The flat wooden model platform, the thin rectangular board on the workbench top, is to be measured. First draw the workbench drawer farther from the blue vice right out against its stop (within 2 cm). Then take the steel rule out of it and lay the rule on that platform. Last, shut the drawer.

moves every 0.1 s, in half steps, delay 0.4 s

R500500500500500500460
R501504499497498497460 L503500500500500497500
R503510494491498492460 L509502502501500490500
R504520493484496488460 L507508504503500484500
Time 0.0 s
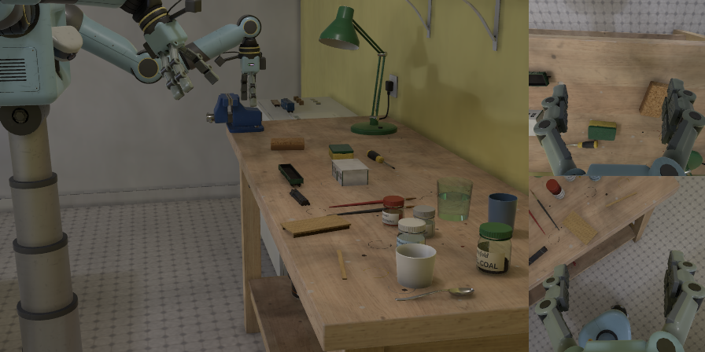C516 R468551585555581479460504408104e378498543 L488590765500600500486500599104e414559755

R504528490479496484460 L500516506503498479500
R505534491475496480466 L486522506503498476500
R508538491472496477500e491694513 L471526506503498476500
R511540491468496476500 L459522501505500477500
R510546492466496475500 L452516497505500480500
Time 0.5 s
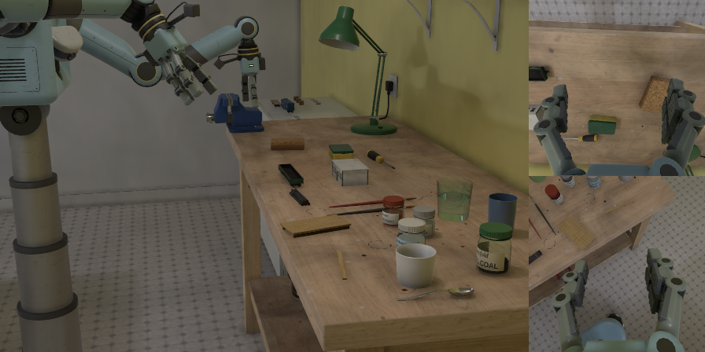C516 R469555583561574473463497407054e379508541 L489592766509600502486500599104e410564755

R510546492465498476500 L449510497502500483500
R510540495465498476500 L446508500502500486500
R511540499463500478500 L448506498501500487500
R511538499462502479500 L449502494502500489500
R512536505464504481500 L449500494501500490500
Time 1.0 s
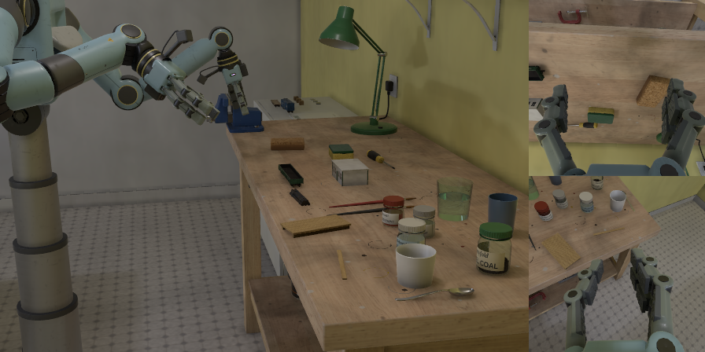C516 R471564581574554460464481408035e375546547 L481596766527596505485500599104e397578754

R512534511462504482500 L447498493501500490500
R512532519462504482500 L449496494502500491500
R513530528462506482500 L449494491502500491500
R515530535462506485500 L450492490502502491500
R516532542461506486500 L449490491501502490500
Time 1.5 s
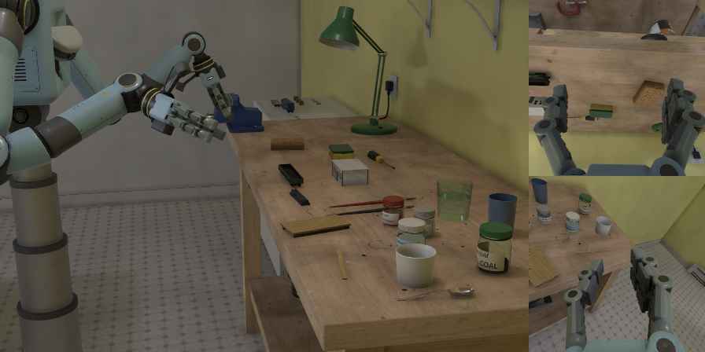C516 R474574581581526447458461418035e362582574 L467597765539592506485500599104e382589753

R517532547461504486500 L453490492501502493500
R517532553461504486500 L459490492501502493500
R518530554461504489500 L473492494
R518530554461504489500 L486496498
R516528554461502489500 L497500500
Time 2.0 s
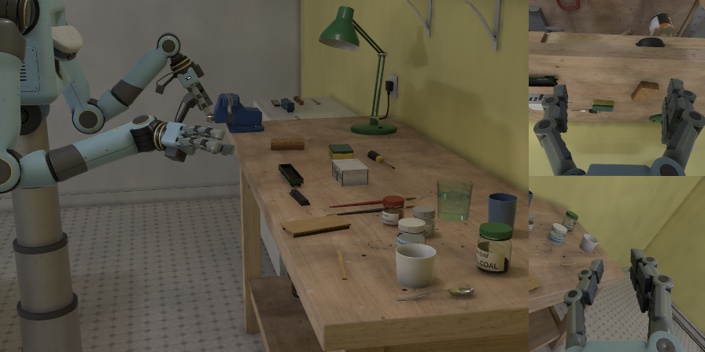C516 R478582589579495439448442437035e356597606 L454595763547588507486500599104e368595752

R514526556460502488500
R513524557461502486500
R513524560461502486500
R511524559465502488500
R510522552468502490500
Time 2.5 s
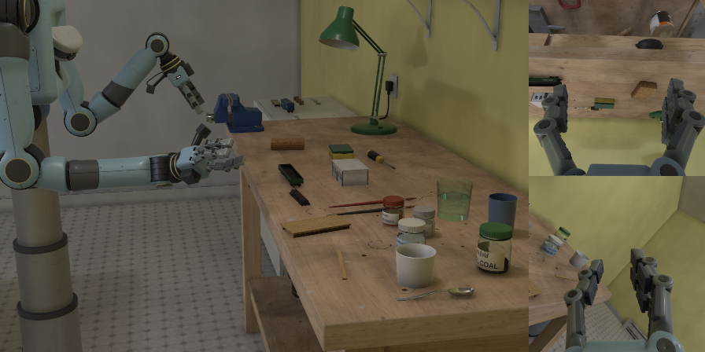C516 R482590603575467442440430461035e360599624 L449594762549587507486499599104e362597752

R506518541474500490500
R506512529480500493500
R504506517487500496500
hold
hold
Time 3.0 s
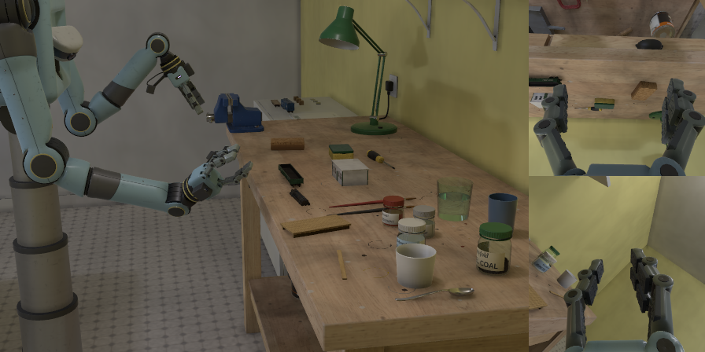C516 R485597618569444455432428484035e372598631 L449594762549587507486499599104e362597752

R499498499
hold
hold
R500504500 L500506500
R500514500e501514501 L500514500e500516500
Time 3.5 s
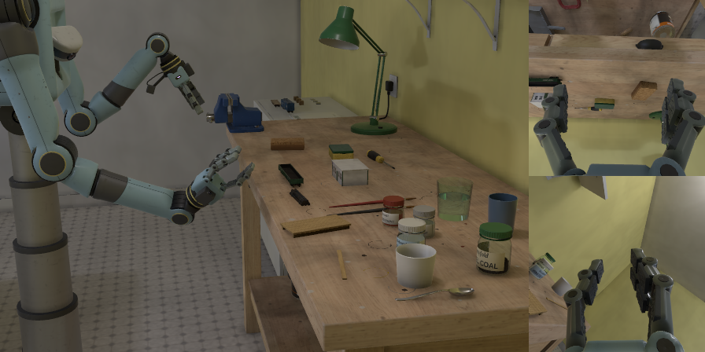C516 R486598621568439460430429490035e377597632 L449594762549587507486499599104e362597752

R500526500e500528500 L499526499e500528500
R500536500e497542500 L500534500e501540501
R499542499e500542500 L500542500e500544500
R499550499e504544501 L500550500e494546500
R500552500e507542501 L499554499e493546499
R500548500e504544501 L500548500e496546499
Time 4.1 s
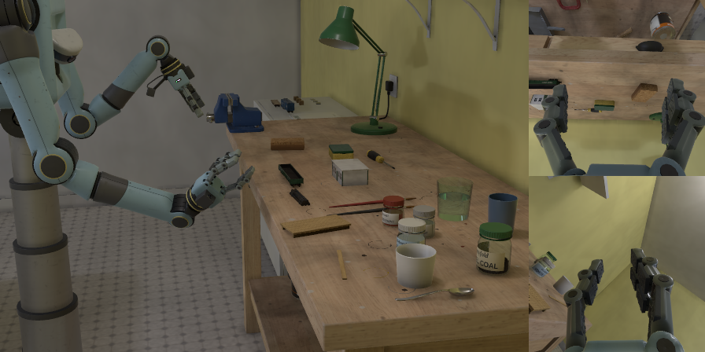C516 R486601621568439460430429490035e377600632 L449597762549587507486499599104e362599752

R500546500e501544501 L499546501e497546500
R497542500e499546501 L499540501e501544501
R497542500e499544501 L499542499e500544500
R500540500e497544500 L500540500e503544500
R500544500e500544500 L500544500e501544501
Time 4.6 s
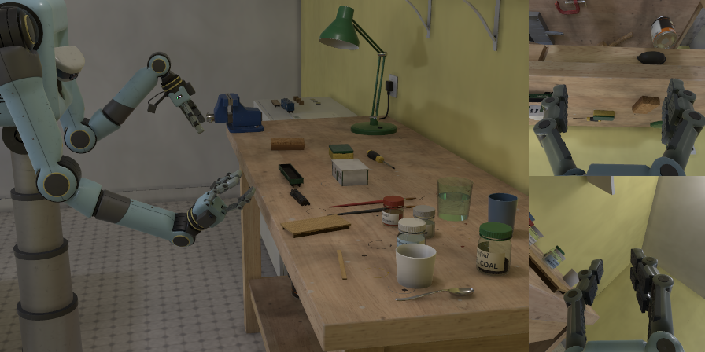C516 R486614621568439460430429489035e378611632 L449609762549587507486500599104e361611752

R500542500e500546500 L500542500e501544501
R499544499e500546500 L500544500e500544500
R500542500e499546501 L499540499e503544500
R500544500e500546500 L500544500e501546501
R500544500e500546500 L500544500e501546501
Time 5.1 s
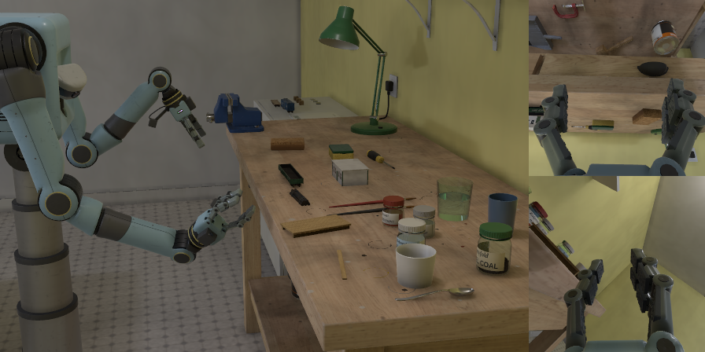C516 R486625621568439460430429490035e378622632 L449620762549587507486499599104e361622752

R499542499e497546500 L500544500e501546501
R499542499e497546500 L499542499e503546500
R499546501e499546501 L500544500e501546501
R499546501e500546500 L500544500e501546501
R500544500e500546500 L500544500e501546501
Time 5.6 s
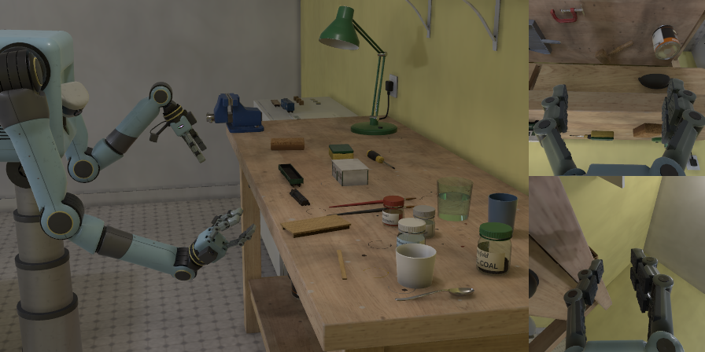C516 R486637621568439460430429490035e377636632 L449633762549587507486500599104e361636752

R500540500e497546500 L499542499e501546501
R500542500e500546500 L500542500e501546501
R500542500e499546501 L500542500e503544503
R500540500e497546500 L500540500e506544503
R500532500e494546500 L500532500e510544504
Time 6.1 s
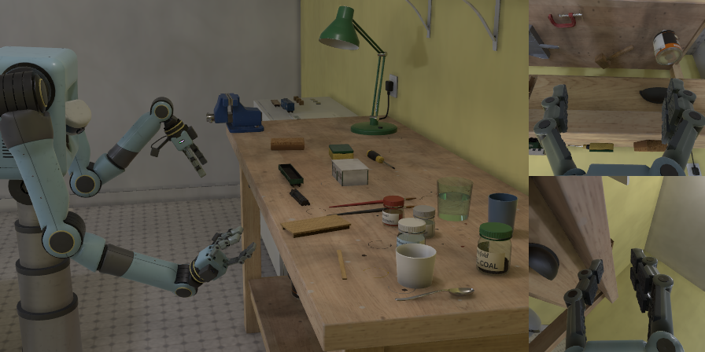C516 R486649621568439460430429490035e377648632 L449644762549587507486500599104e361648752

R500522500e492540500 L500522500e510536504
R499510499e496522499 Le507524501
hold
hold
hold
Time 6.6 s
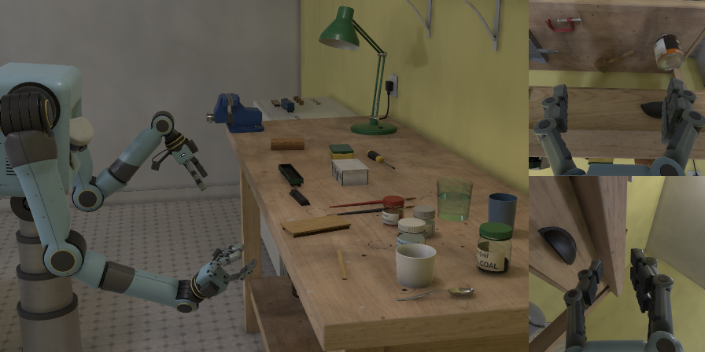C516 R486658621568439460430429490035e377657632 L449653762549587507486500599104e362657752

hold
hold
R518512498
R537526495
R558534493
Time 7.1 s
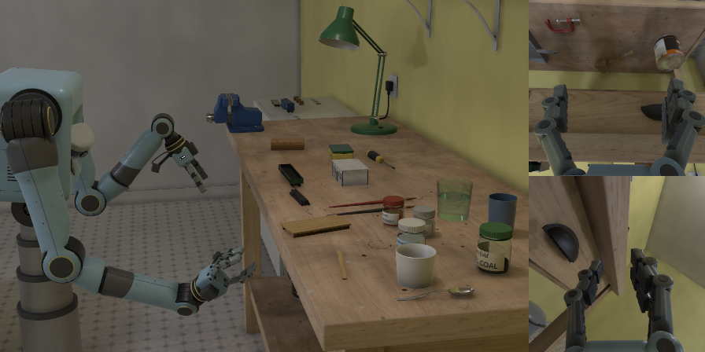C516 R486659621568439460430429490035e376660632 L449655762549587507486499599104e363659753

R567536488
R571526484
R566516481
R551498482
R536488484
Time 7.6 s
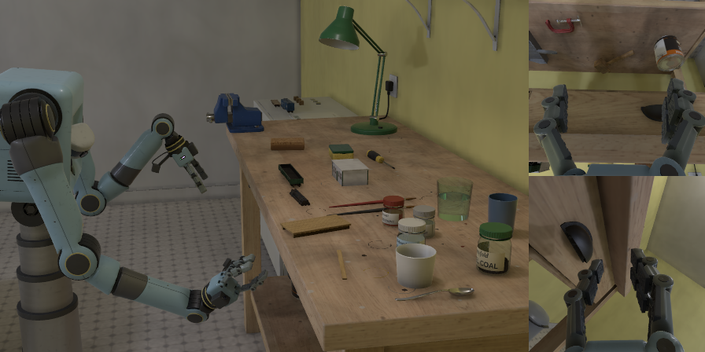C516 R494664620568438460430430490035e385658632 L449655762549587507486499599104e363659753

R526482486
R522482488500502500500
R514488491
R506496497
hold
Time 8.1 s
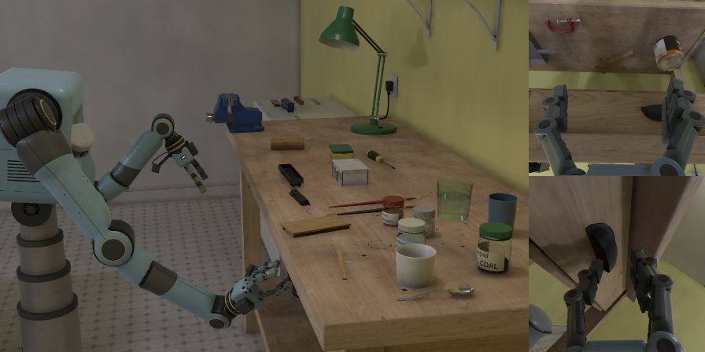C516 R507665615568438460430430490035e407650631 L449655762549587507486500599104e363659753

R499500501500500500465
hold
hold
hold
hold
R500500500499500501500
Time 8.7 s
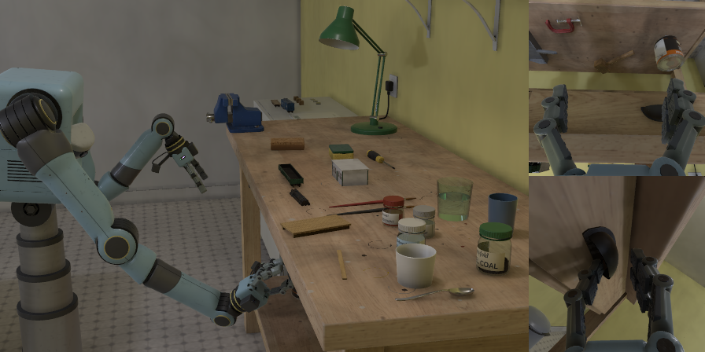C516 R510663614567438459430430490034e410648630 L449655762549587507486499599104e363659753

hold
hold
R486500498
R470500494
R449500491 L497500500
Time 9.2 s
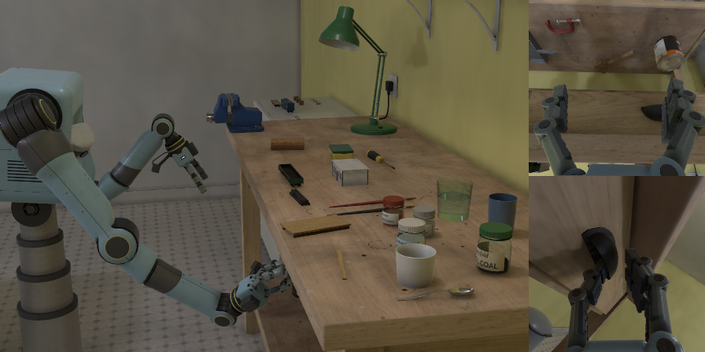C516 R510663614567438459429431488021e410648630 L449655762549587507486499599104e363659753

R430500491
R407500486
R399500484
R399500484 L499498501
R399500484
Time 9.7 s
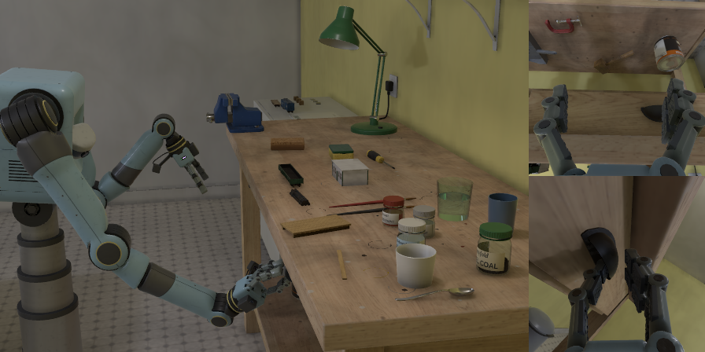C516 R507663613568439460430430487020e403652629 L450655762549587507486500599104e363659753

R397500483
R394500483
R394500483
R394502483
R394502483
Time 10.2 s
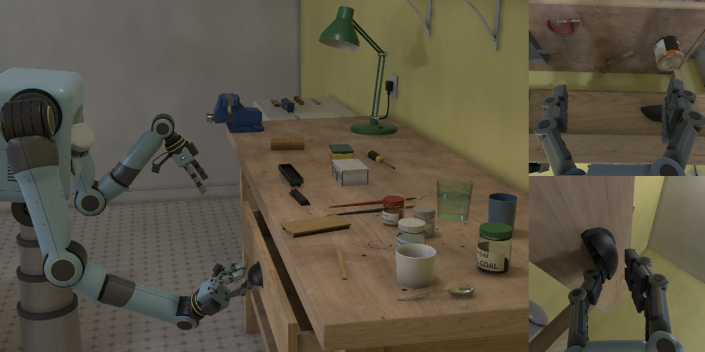C516 R485663610568438460429431487020e376660625 L449655762549587507486500599104e363659753

R394502483
R394502483
R394502483
R394502483
R394502483
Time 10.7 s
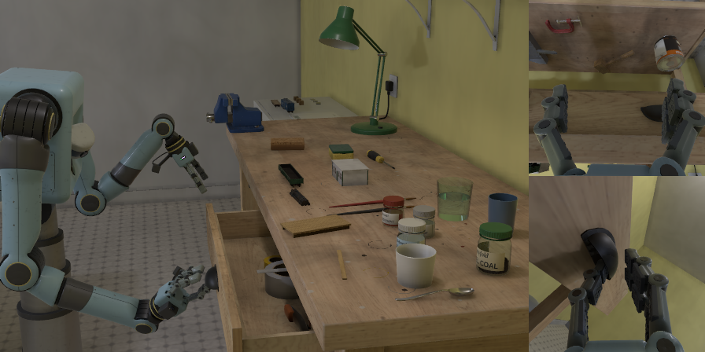C516 R460663607568438460429431487020e352660621 L449655762549587507486500599104e363659753

R394502483
R397502483
R401502484
R409502485
R423502487
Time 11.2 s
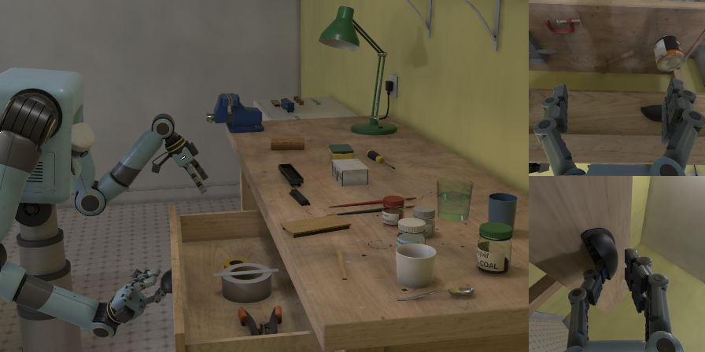C516 R435663603568438460429431487020e331653617 L449655762549587507486500599104e363659753

R437500489
R453500492
R461500492
R466500493
R468500493
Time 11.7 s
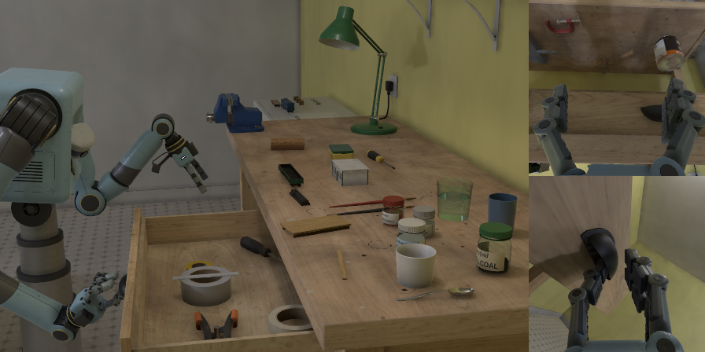C516 R413663600567438460429431487020e316645615 L449655762549587507486500599104e363659753

R477500495
R483500495496508504500
hold
R484500497
R484500497496508504514
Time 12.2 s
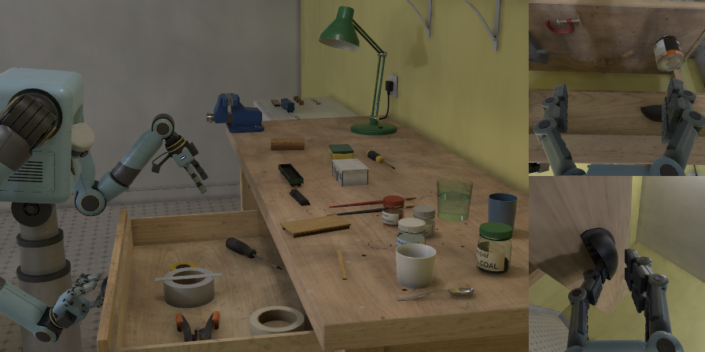C516 R405663599568438460429431486020e311641614 L449655762549587507486500599104e363659753

R491500498
R500500500
R507502501
R506502503
R492510506 L500500500
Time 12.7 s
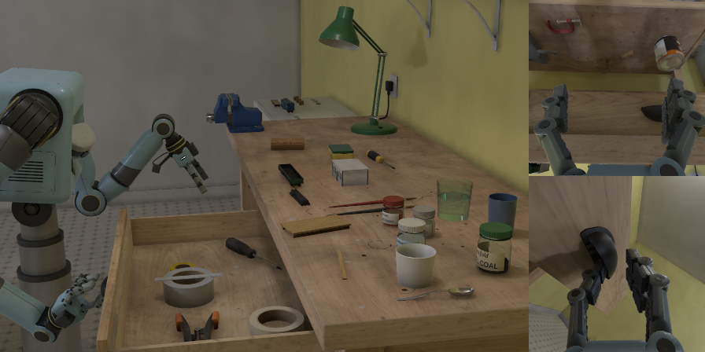C516 R404663599568439460430430488028e311641614 L449655762549587507486500599104e363659753

R478518512
R465522515
R457520512
R458514505
R465508500
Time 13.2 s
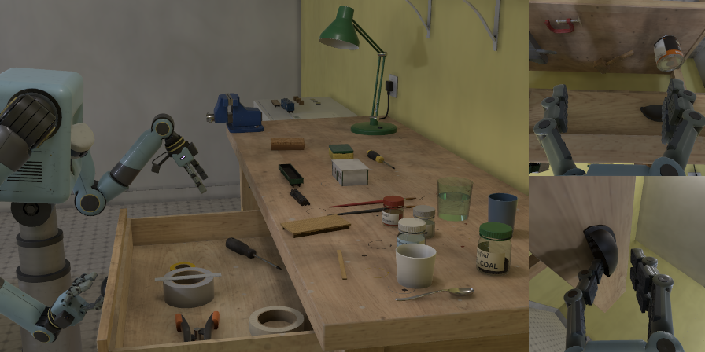C516 R403665600568439459430429490034e311641615 L449655762549587507486500599104e363659753

R479504500
hold
hold
hold
R500496500 L500494500
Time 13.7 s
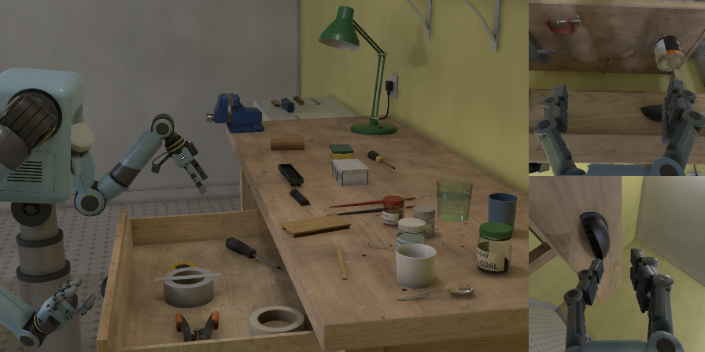C516 R394669602568439459430429490034e308639618 L449655762549587507486500599104e363659753

R500484500500500497500e500490500 L500484500e499486501
R500470500e500476500 L500468500e497468500
R500456500e499462499 L500454500e497454500
R500446500e493452499 L500444500e503450500
R500442500e490450499 L500442500e504450501
R500446500e493452499 L500446500e501452501
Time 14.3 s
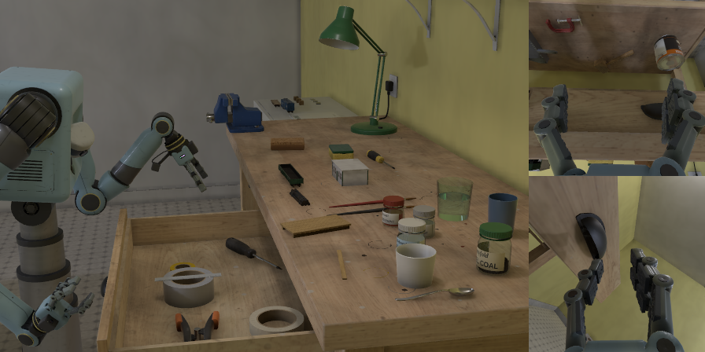C516 R394665602567438459429430490034e308637618 L449652762549587507486500599104e364656753

R500452500e494456500 L500452500e497454500
R500456500e497458500 L500456500e496454499
R500458500e497458500 L500458500e494454497
R500454500e497456500 L500454500e496454499
R500452500e496456499 L500454500e496454499
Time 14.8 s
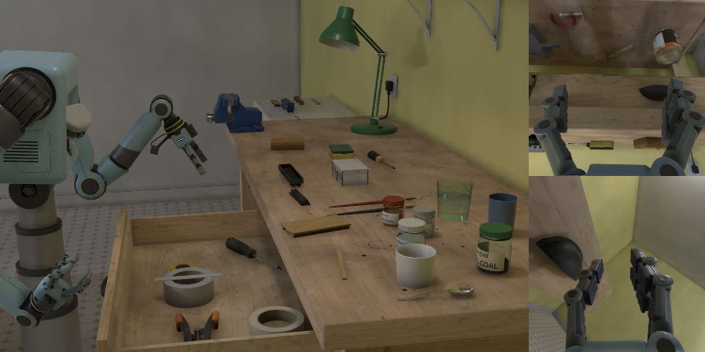C516 R394653602567438459430430490034e307627618 L449639762549587507486500599104e364646753

R499460499e500458500 L500460500e493456499
R499474499e504468501 L500476500e486462498
hold
hold
hold
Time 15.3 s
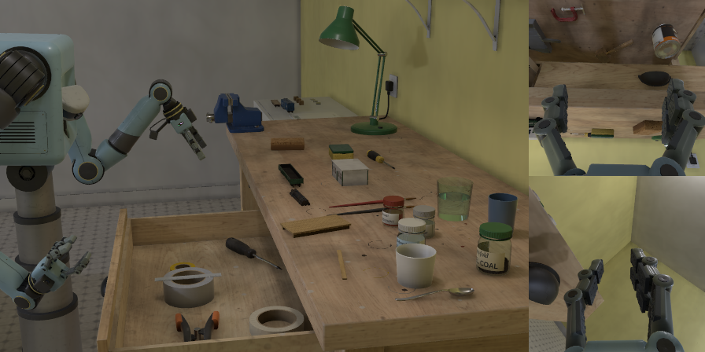C516 R394641602567438459430430490034e306614618 L449627762549587507486500599104e364632752

L500496500
hold
R500498500501500501495
R504496496506502500500
R508492488513504498500
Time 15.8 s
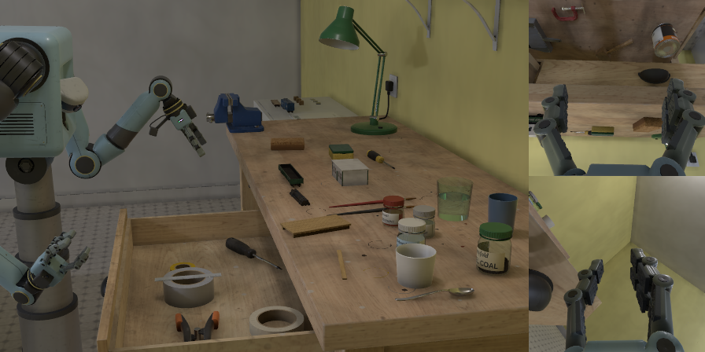C516 R394639602567438459430430490034e307612618 L449626762549587507486500599104e362629752

R514488478519504493500
R517486472525506493500
R520484466531508490500
R521482462535510491500
R522482458536512490500
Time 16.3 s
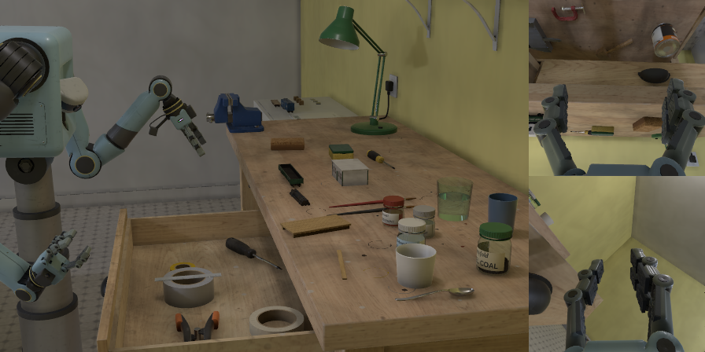C516 R395638600566440455429431487033e306612619 L449626762549587507486499599104e362629752

R521484459538512488500
R522484461538510488500
R522486463536510487500
R521486465536510487500
R521488468537510485500
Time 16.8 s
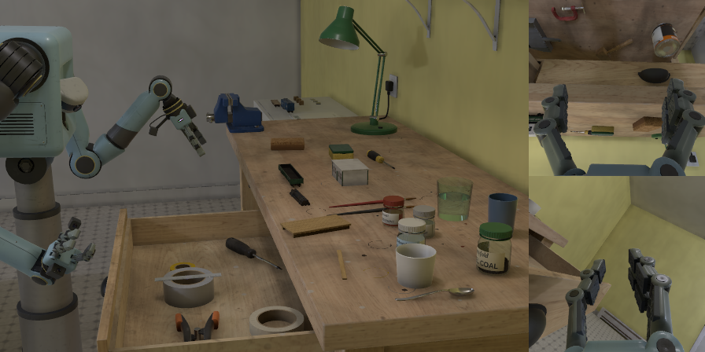C516 R400634590557450434422443475029e306612620 L449626762549587507486500599104e362629752

R521488471537508485500
R524490473536508484500
R524492476535506485500
R523492480536506484500
R523492483536504484500
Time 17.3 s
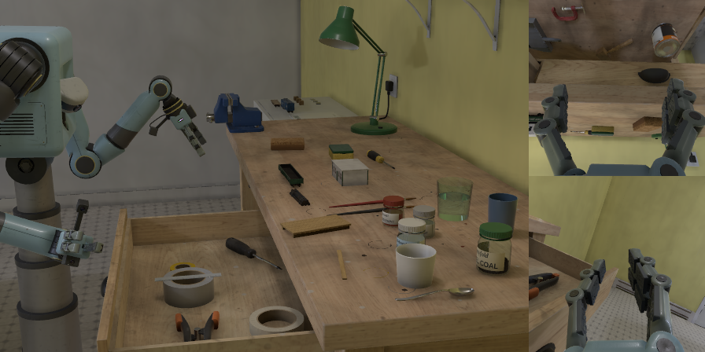C516 R406631581545469417413463467029e308613619 L449626762549587507486500599104e362629752

R525494487535504483500
R525496490535504483500
R527498494536504484500
R527500497536502484500
R528500499535502483500
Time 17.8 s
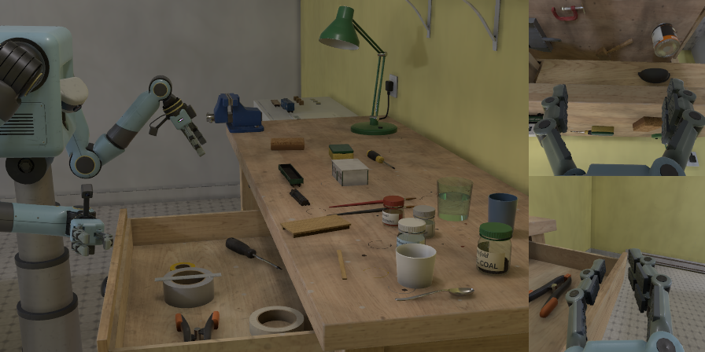C516 R412629576538491408408487463029e313616617 L449626762549587507486500599104e362629752

R529502504535502483500
R530504508536504484500
R530506511536504484500
R529506513536502484500
R529508516536502484500
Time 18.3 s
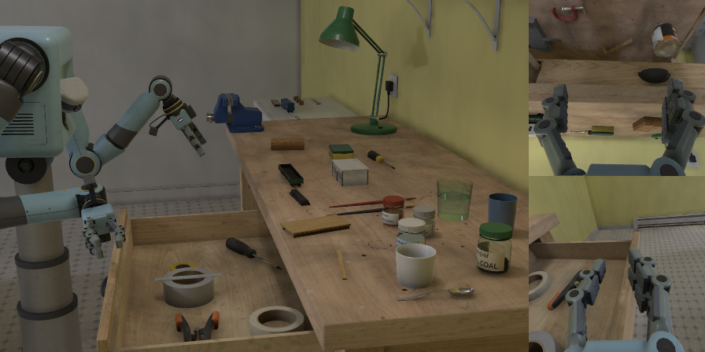C516 R419629575536516408407515466029e321620612 L449626762549587507486499599104e362629752

R529510518537504485500
R532510521537504485500
R531510523536504487500
R528512525536506487500
R527512527538508488500
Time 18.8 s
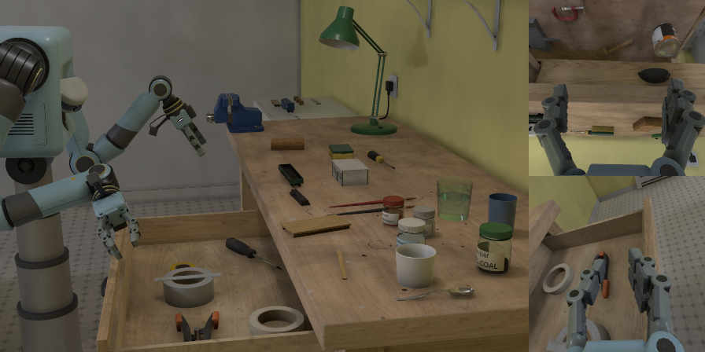C516 R426631578537537415410536476029e327623609 L449626762549587507486499599104e362629752

R527512527538510488500
R525514526536510490500
R523514526536512490500
R521514527535514491500
R523514526535518491500
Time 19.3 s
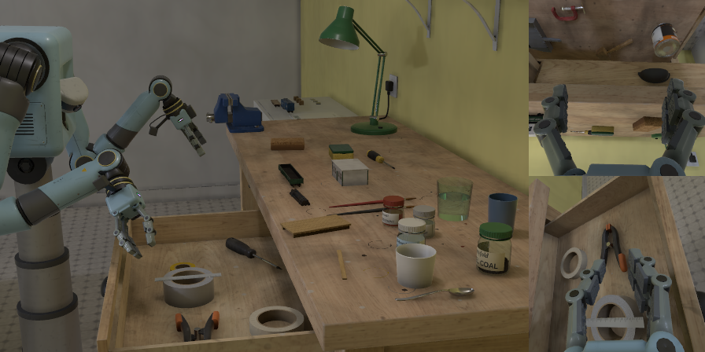C516 R434634584539558429414551495029e338625603 L449626762549587507486499599104e362629752

R521514524534520493500
R519514520534522493500
R518512519534522493500
R516512518531524493500
R515514519529524494500
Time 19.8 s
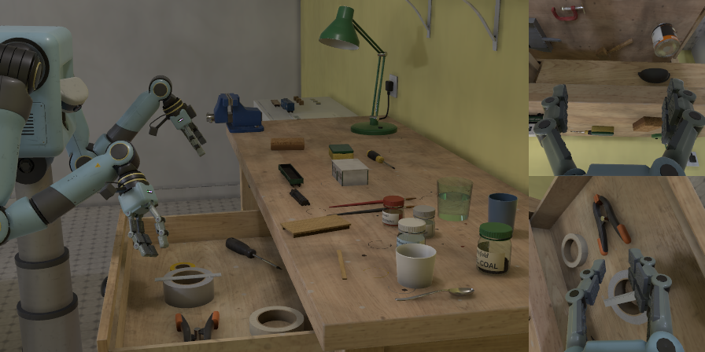C516 R440638590537574444421556523029e349626596 L449626762549587507486499599104e362629752

R514512518528526496500
R514512515530526497500
R515510513528528496500
R514510515528528496500
R514510515527530497500
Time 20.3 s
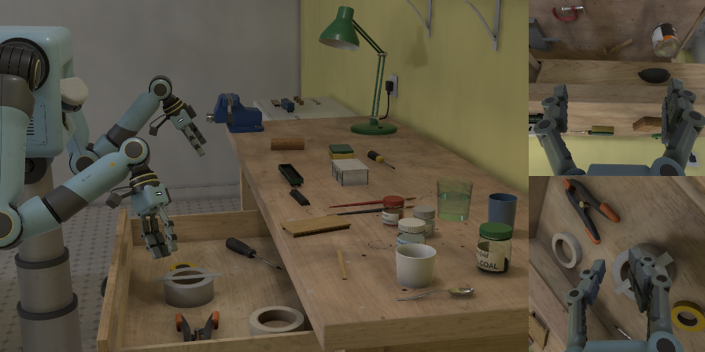C516 R444642595532586459432551553029e358624590 L449626762549587507486499599104e362629752

R512508514527530500500
R511508515527530500500
R511506515525530499500
R509506514525530499500
R509504514526530502500
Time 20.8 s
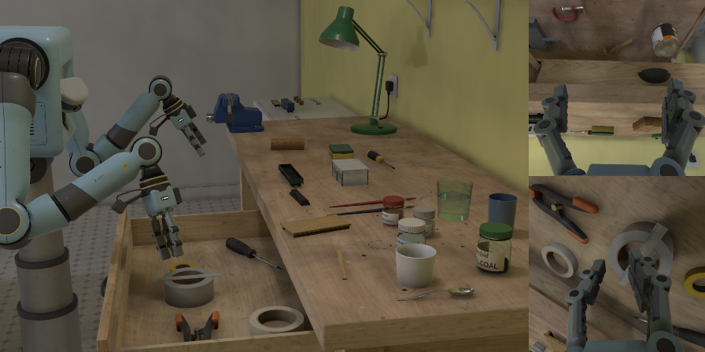C516 R448645599525593475453535581029e367620583 L449626762549587507486499599104e362629752

R509506514524526503500
R508508515519522503500
R503512511514518502500
R503514508510514501500
hold
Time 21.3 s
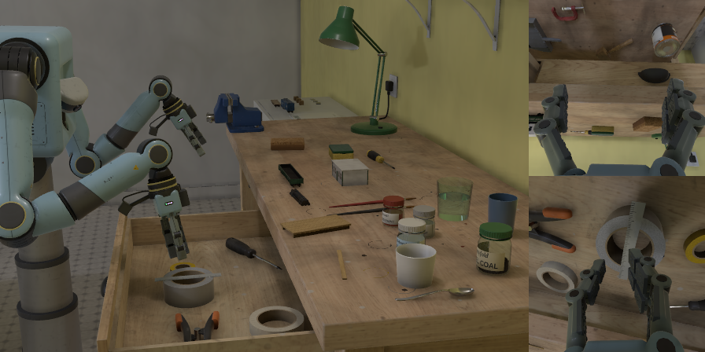C516 R451646603520597490477515596029e371616578 L449626762549587507486499599104e362629752

R501504501503502500500
hold
hold
R503506500502500507500
R507514501504500514500
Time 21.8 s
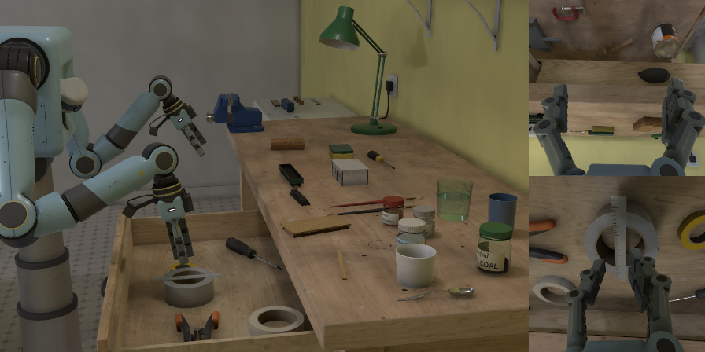C516 R452649604518598495486507599029e371616578 L449626762549587507486499599104e362629752

R509526502504500520500
R506532503504500522500
R502532504502500518500
R500528503502500513500
R499526501
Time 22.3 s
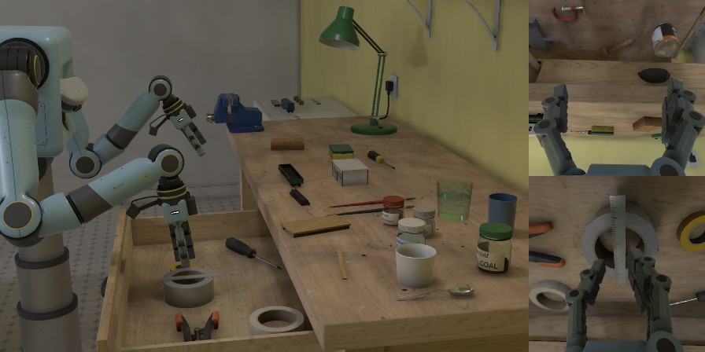C516 R453651604512599497486504599029e374617579 L449626762549587507486499599104e362629752

R499526499
hold
R499506499
hold
R500500500500500500470
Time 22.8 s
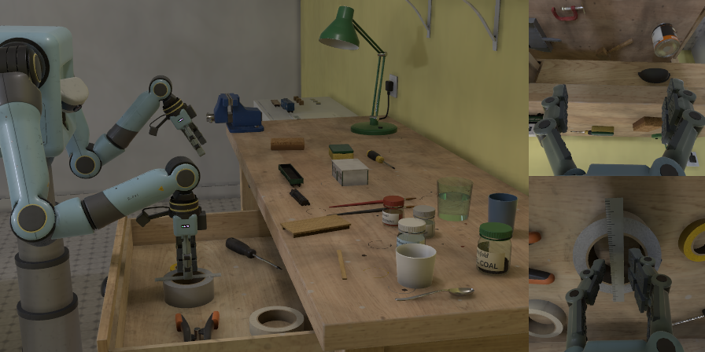C516 R453659605500600500486500599029e378620586 L449626762549587507486499599104e362629752

hold
hold
hold
hold
hold
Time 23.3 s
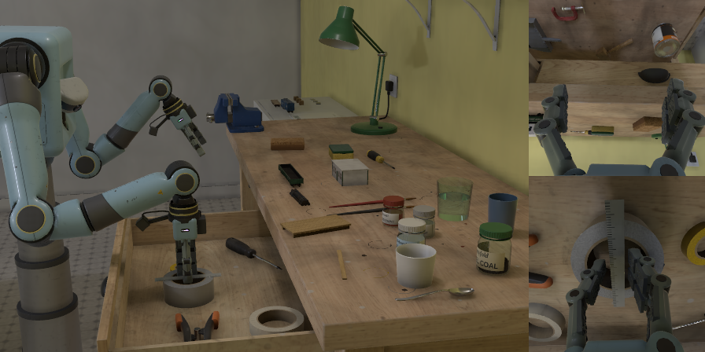C516 R453661605500600500486500599024e378621587 L449626762549587507486499599104e362629752

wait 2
R500480500
R503464500500500497500
R515454498499498489500
R531456496499496483500
R548454495497496473500
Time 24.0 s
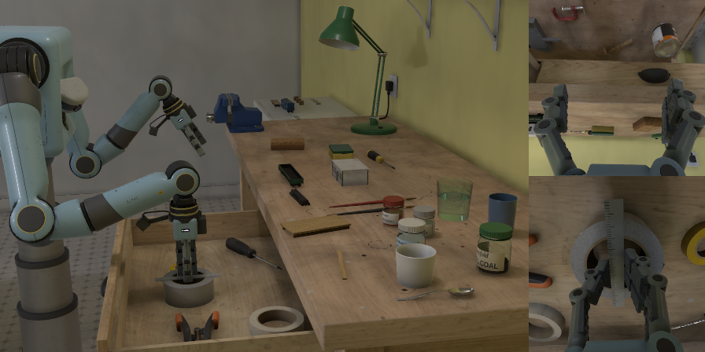C516 R453661605500600500486500599017e378621587 L449626762549587507486499599104e362629752

R559450497497494468500
R572442501494492465500
R581434503493492466500
R587430506492492474500
R588430504491492481500
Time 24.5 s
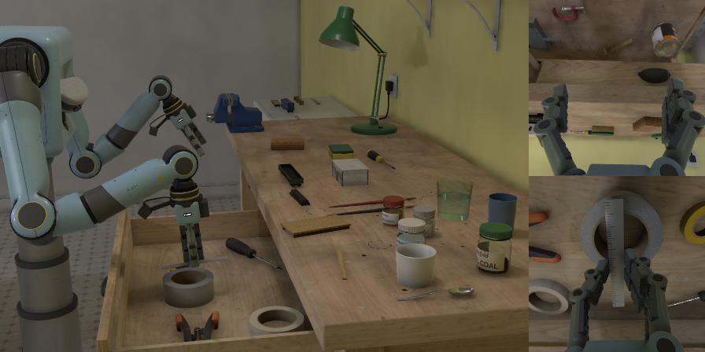C516 R459650604511599499484503599017e380618583 L449626762549587507486499599104e362629752

R589432505492492488500
R591434507493492493500
R594436507494492500500
R594442507495492506500
R595452502496492513500
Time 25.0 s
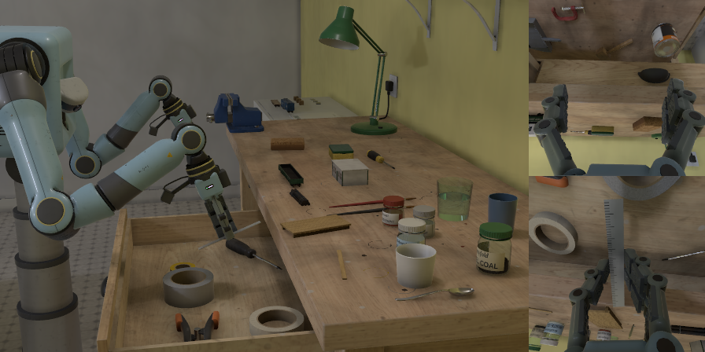C516 R479634604535593494479514597017e391616587 L449626762549587507486499599104e362629752

R596462501495492520500
R591472498497492524500
R579484499495494523500
R561498498497494519500
R541510499496496513500
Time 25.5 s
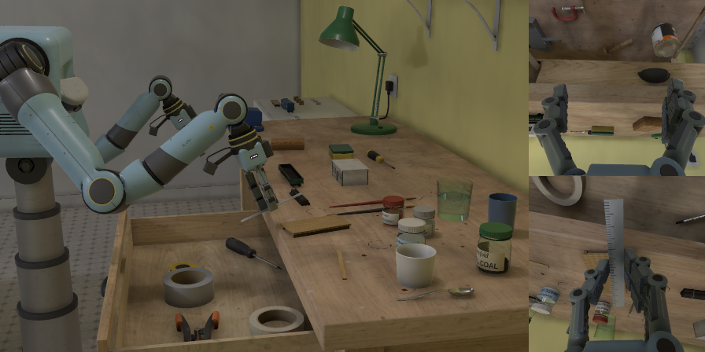C516 R503619605533594493472517594017e416607602 L449626762549587507486499599104e362629752

R520510499497498506500
hold
hold
hold
R500514497502500507500
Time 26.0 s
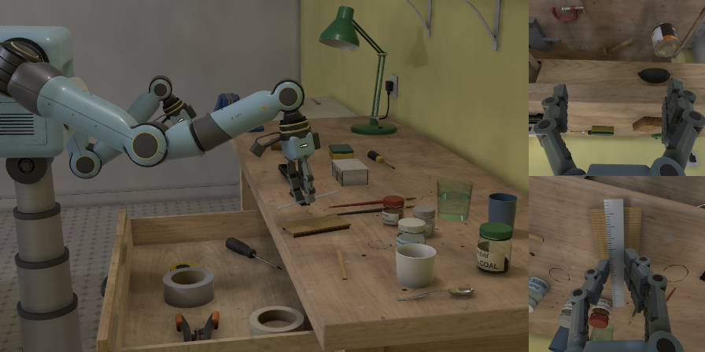C516 R522616605516598492464513592017e437584613 L449626762549587507486499599104e362629752

R501528496502500513500
R503538494501500517500
R501538496501500514500
R499530499501500511500
R497524500
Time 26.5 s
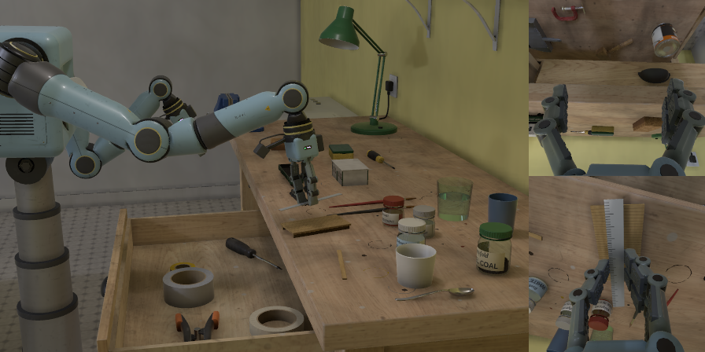C516 R522618605514599492463513592017e438582613 L449626762549587507486500599104e362629752

R499518501
R499516501500500500500
R500508500
hold
hold
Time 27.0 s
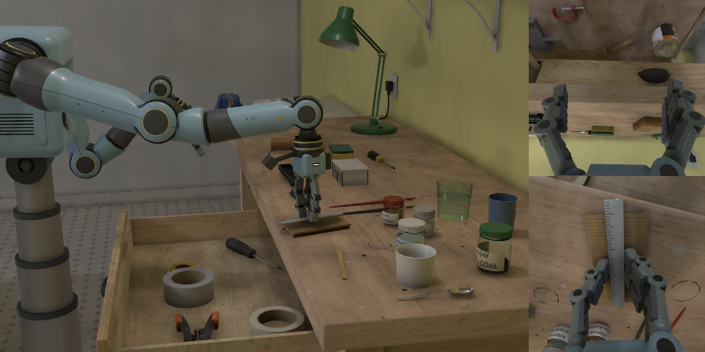C516 R523626604503600493462507592017e442573615 L449626762549587507486499599104e362629752

R500500500
R500498500
hold
R500498500500500500510
hold
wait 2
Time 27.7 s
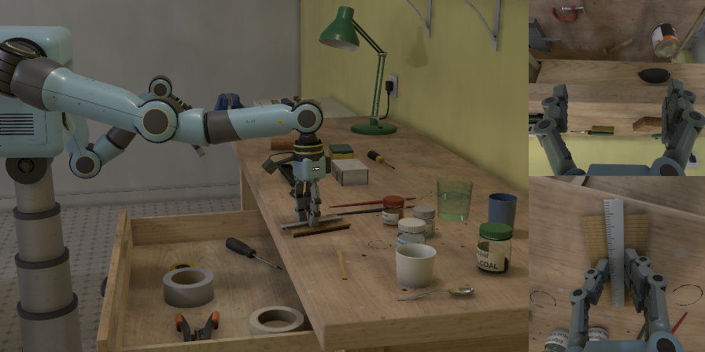C516 R523628604502600493462507592017e442573615 L449626762549587507486499599104e362629752

R497496500
R497480500
R496464496500500500472
R485466481498498493500
R467482465496498486500
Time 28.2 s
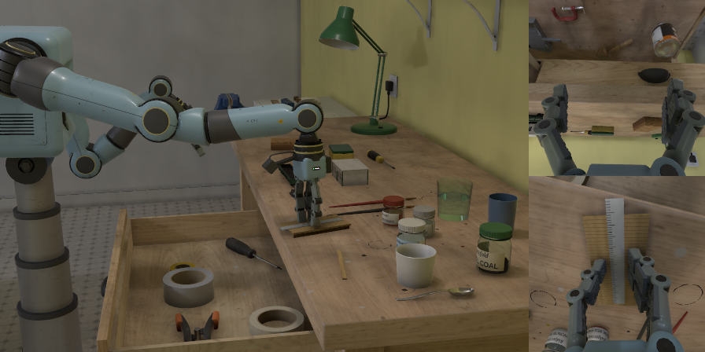C516 R523628604502600493462507592028e442572615 L449626762549587507486499599104e362629752

R442502453495498482500
R422510452496496480500
R406516455496496480500
R397516458496496483500
R393514463494496486500
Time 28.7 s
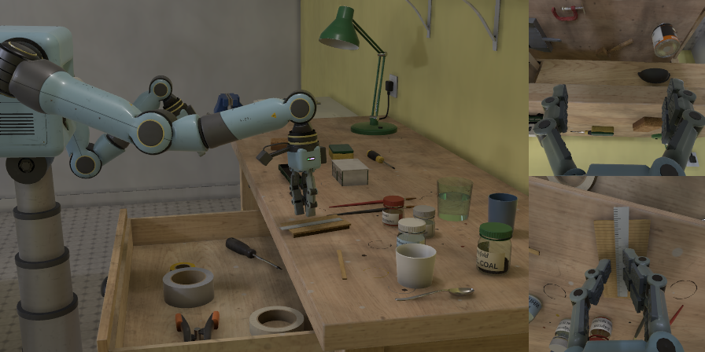C516 R520622601507599492462510592010e438582611 L449626762549587507486500599104e362629752

R392510464494496489500
R391508466491496492500
R391508466490498496500
R391508466486500501500
R391508466485504505500
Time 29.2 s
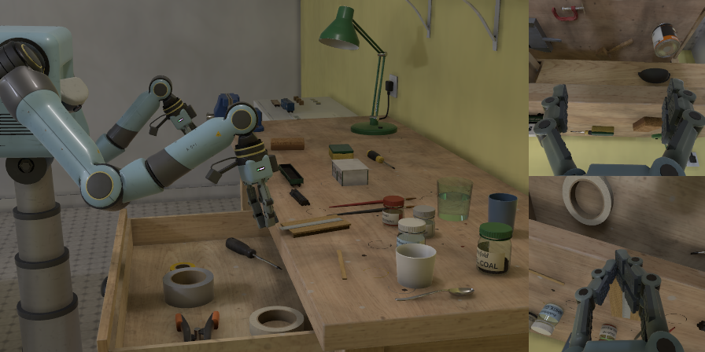C516 R494625589525596487462523589000e406607586 L449626762549587507486500599104e362629752

R389508467483504509500
R388510469484504512500
R388512472482506516500
R385514475483508519500
R385514475483508522500
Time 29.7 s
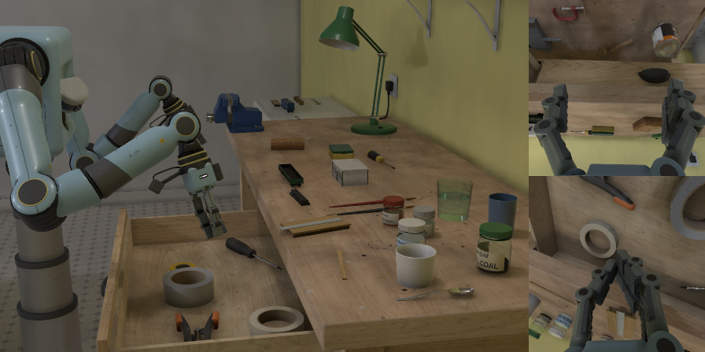C516 R467627581528593475462534586000e381599561 L449626762549587507486500599104e362629752

R384514476482510526500
R384514476482512526500
R386516477482512526500
R388522477482512526500
R391534480484512523500
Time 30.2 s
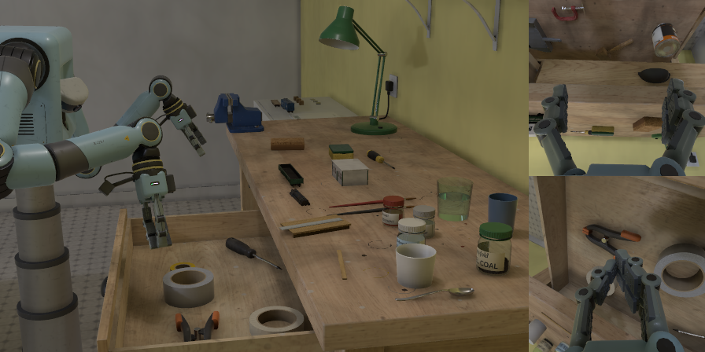C516 R439630575513591460461542582000e371573545 L449626762549587507486500599104e362629752

R410552483489510515500
R440570492497506506500
R472574499501502499500
R493566502501500496500
R503544506
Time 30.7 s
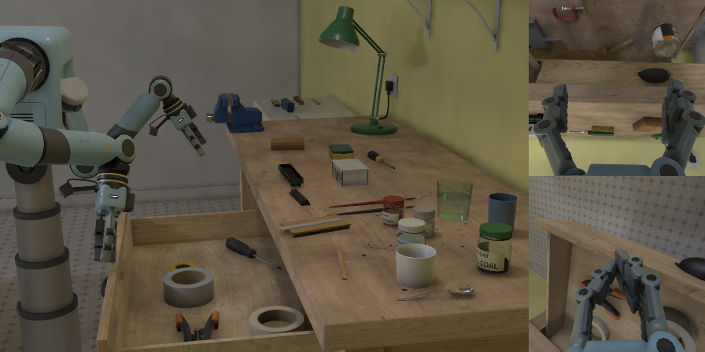C516 R414636570493584447460546579000e371563542 L449626762549587507486500599104e362629752

R503522503500500497500
hold
hold
R504500501501500499500
R519500503503500494500
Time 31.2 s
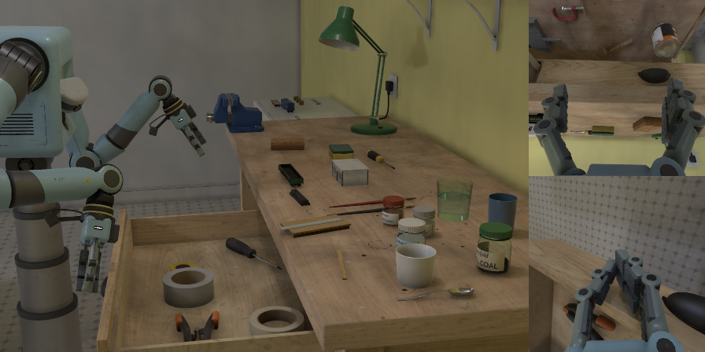C516 R406652570491584447461546580000e350590552 L449626762549587507486500599104e363629752

R536502505505498488500
R549504509508498483500
R559504510509498478500
R577506513511496473500
R593506514514494467500
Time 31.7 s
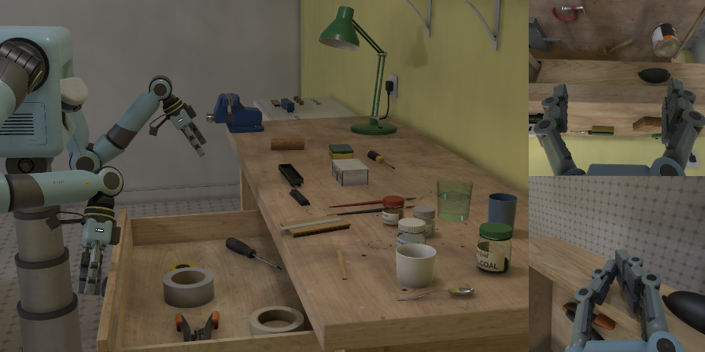C516 R408652570493584447462547580000e350589552 L449626762549587507486499599104e362629752

R601508516515492462500
R601508516515492462500
R599508516515492462500
R597508515514490461500
R597508515515490460500
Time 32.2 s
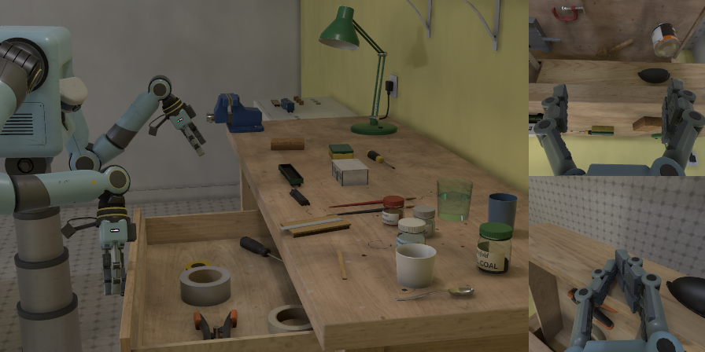C516 R423654572511588454469547583000e353590552 L449626762549587507486499599104e362629752

R597508515512490460500
R599508516511490461500
R599508516511490461500
R600508518511488461500
R601508516509488463500
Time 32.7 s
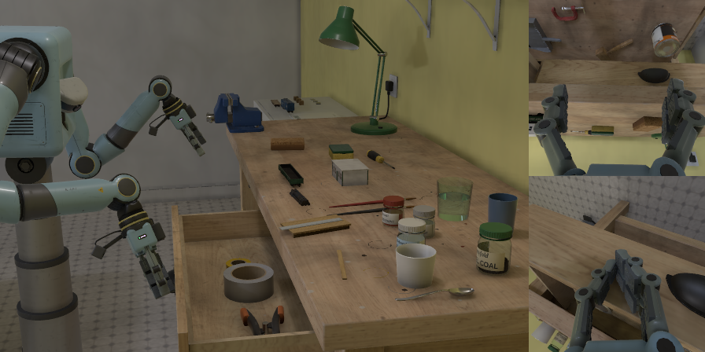C516 R447656575543584467478545586000e354596556 L449626762549587507486499599104e362629752

R601508516507490466500
R601508516505492467500
R599508516506492470500
R596506516504492471500
R589506515503492476500
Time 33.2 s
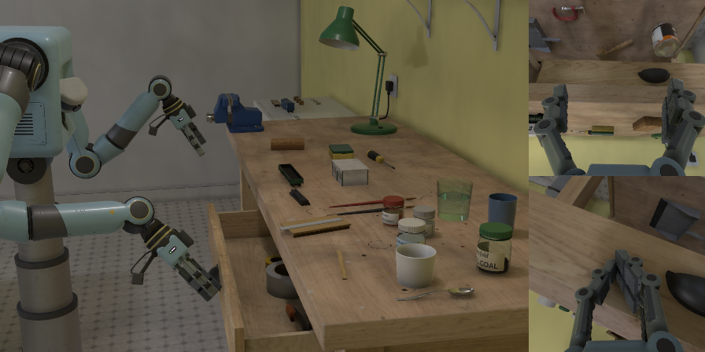C516 R472659579572567480485544589000e356609568 L449626762549587507486499599104e362629752

R580504513503494481500
R569504511502496489500
R559502510501498490500
R554502509
R550502507500500497500
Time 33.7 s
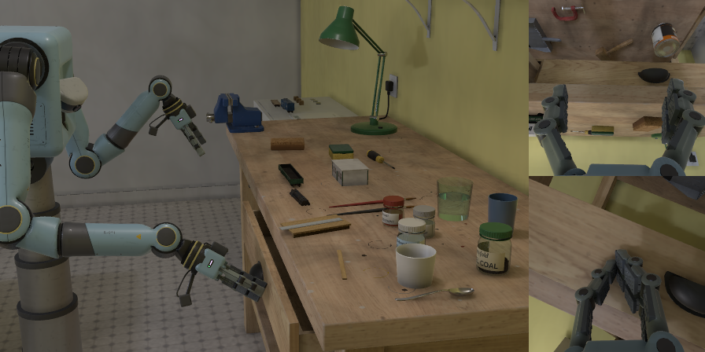C516 R497661583588546488489544589000e368620583 L449626762549587507486499599104e363629752

R543502506
R534502507
R529502504
R524500503
hold
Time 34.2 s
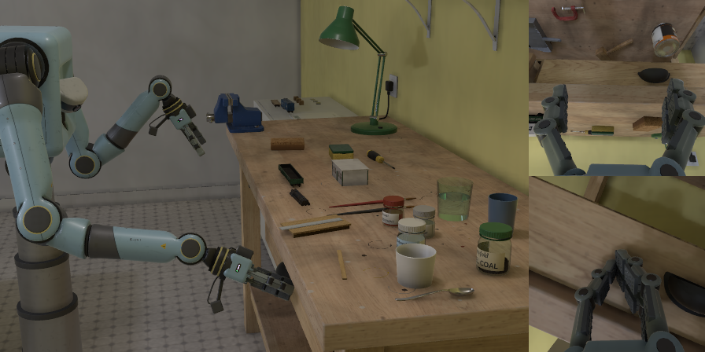C516 R511661585592539491491543590000e381622591 L449626762549587507486499599104e362629752

R510498501
hold
R508498500
R504498498
R487496496
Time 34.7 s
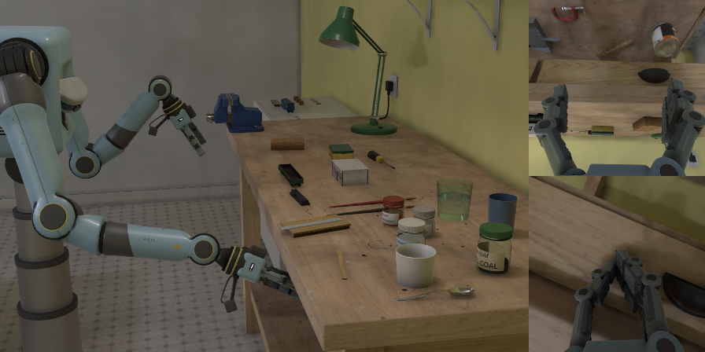C516 R517661586592539491491543590000e387621594 L449626762549587507486499599104e362629752

R464496495500502500540
R433498491500502500540
R414496487500500500540 L497498500
R410498486500500500540
R416500486500500500540
R429504487500500500540 L500500500
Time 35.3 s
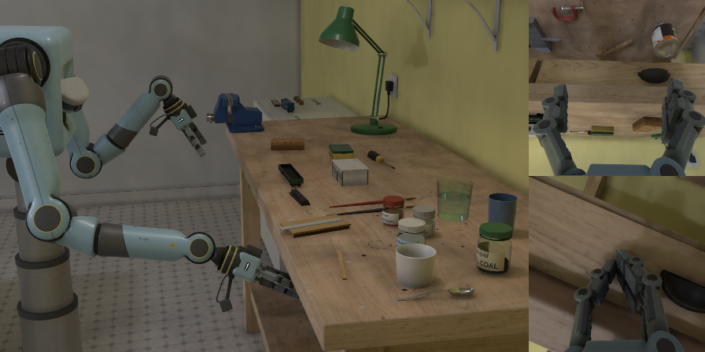C516 R513661586591539490491543590005e384622593 L449626762549587507486500599104e362629752

R447502490500500500540
R470500494500500500537
hold
hold
hold
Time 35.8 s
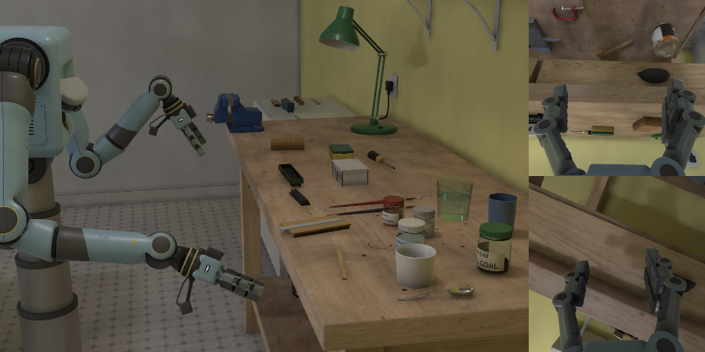C516 R492661582591539490491543590081e362619581 L449626762549587507486500599104e362629752

hold
hold
hold
hold
hold
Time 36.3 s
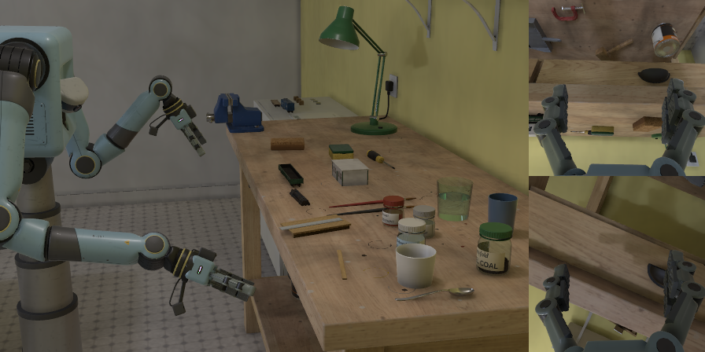C516 R490661582591539490491543590103e361619580 L449626762549587507486499599104e362629752

hold
hold
hold
hold
hold
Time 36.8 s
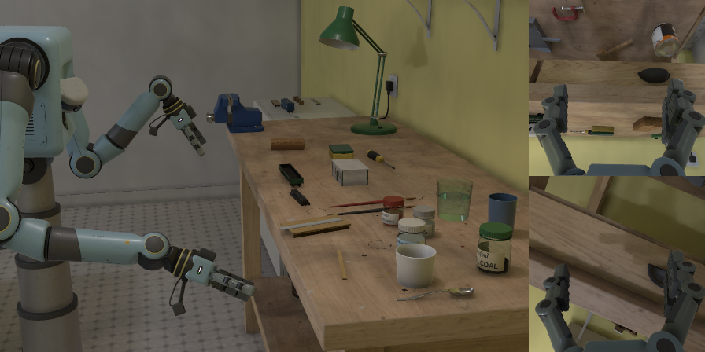C516 R490661582591539490491543590103e361619580 L449626762549587507486499599104e362629752

done
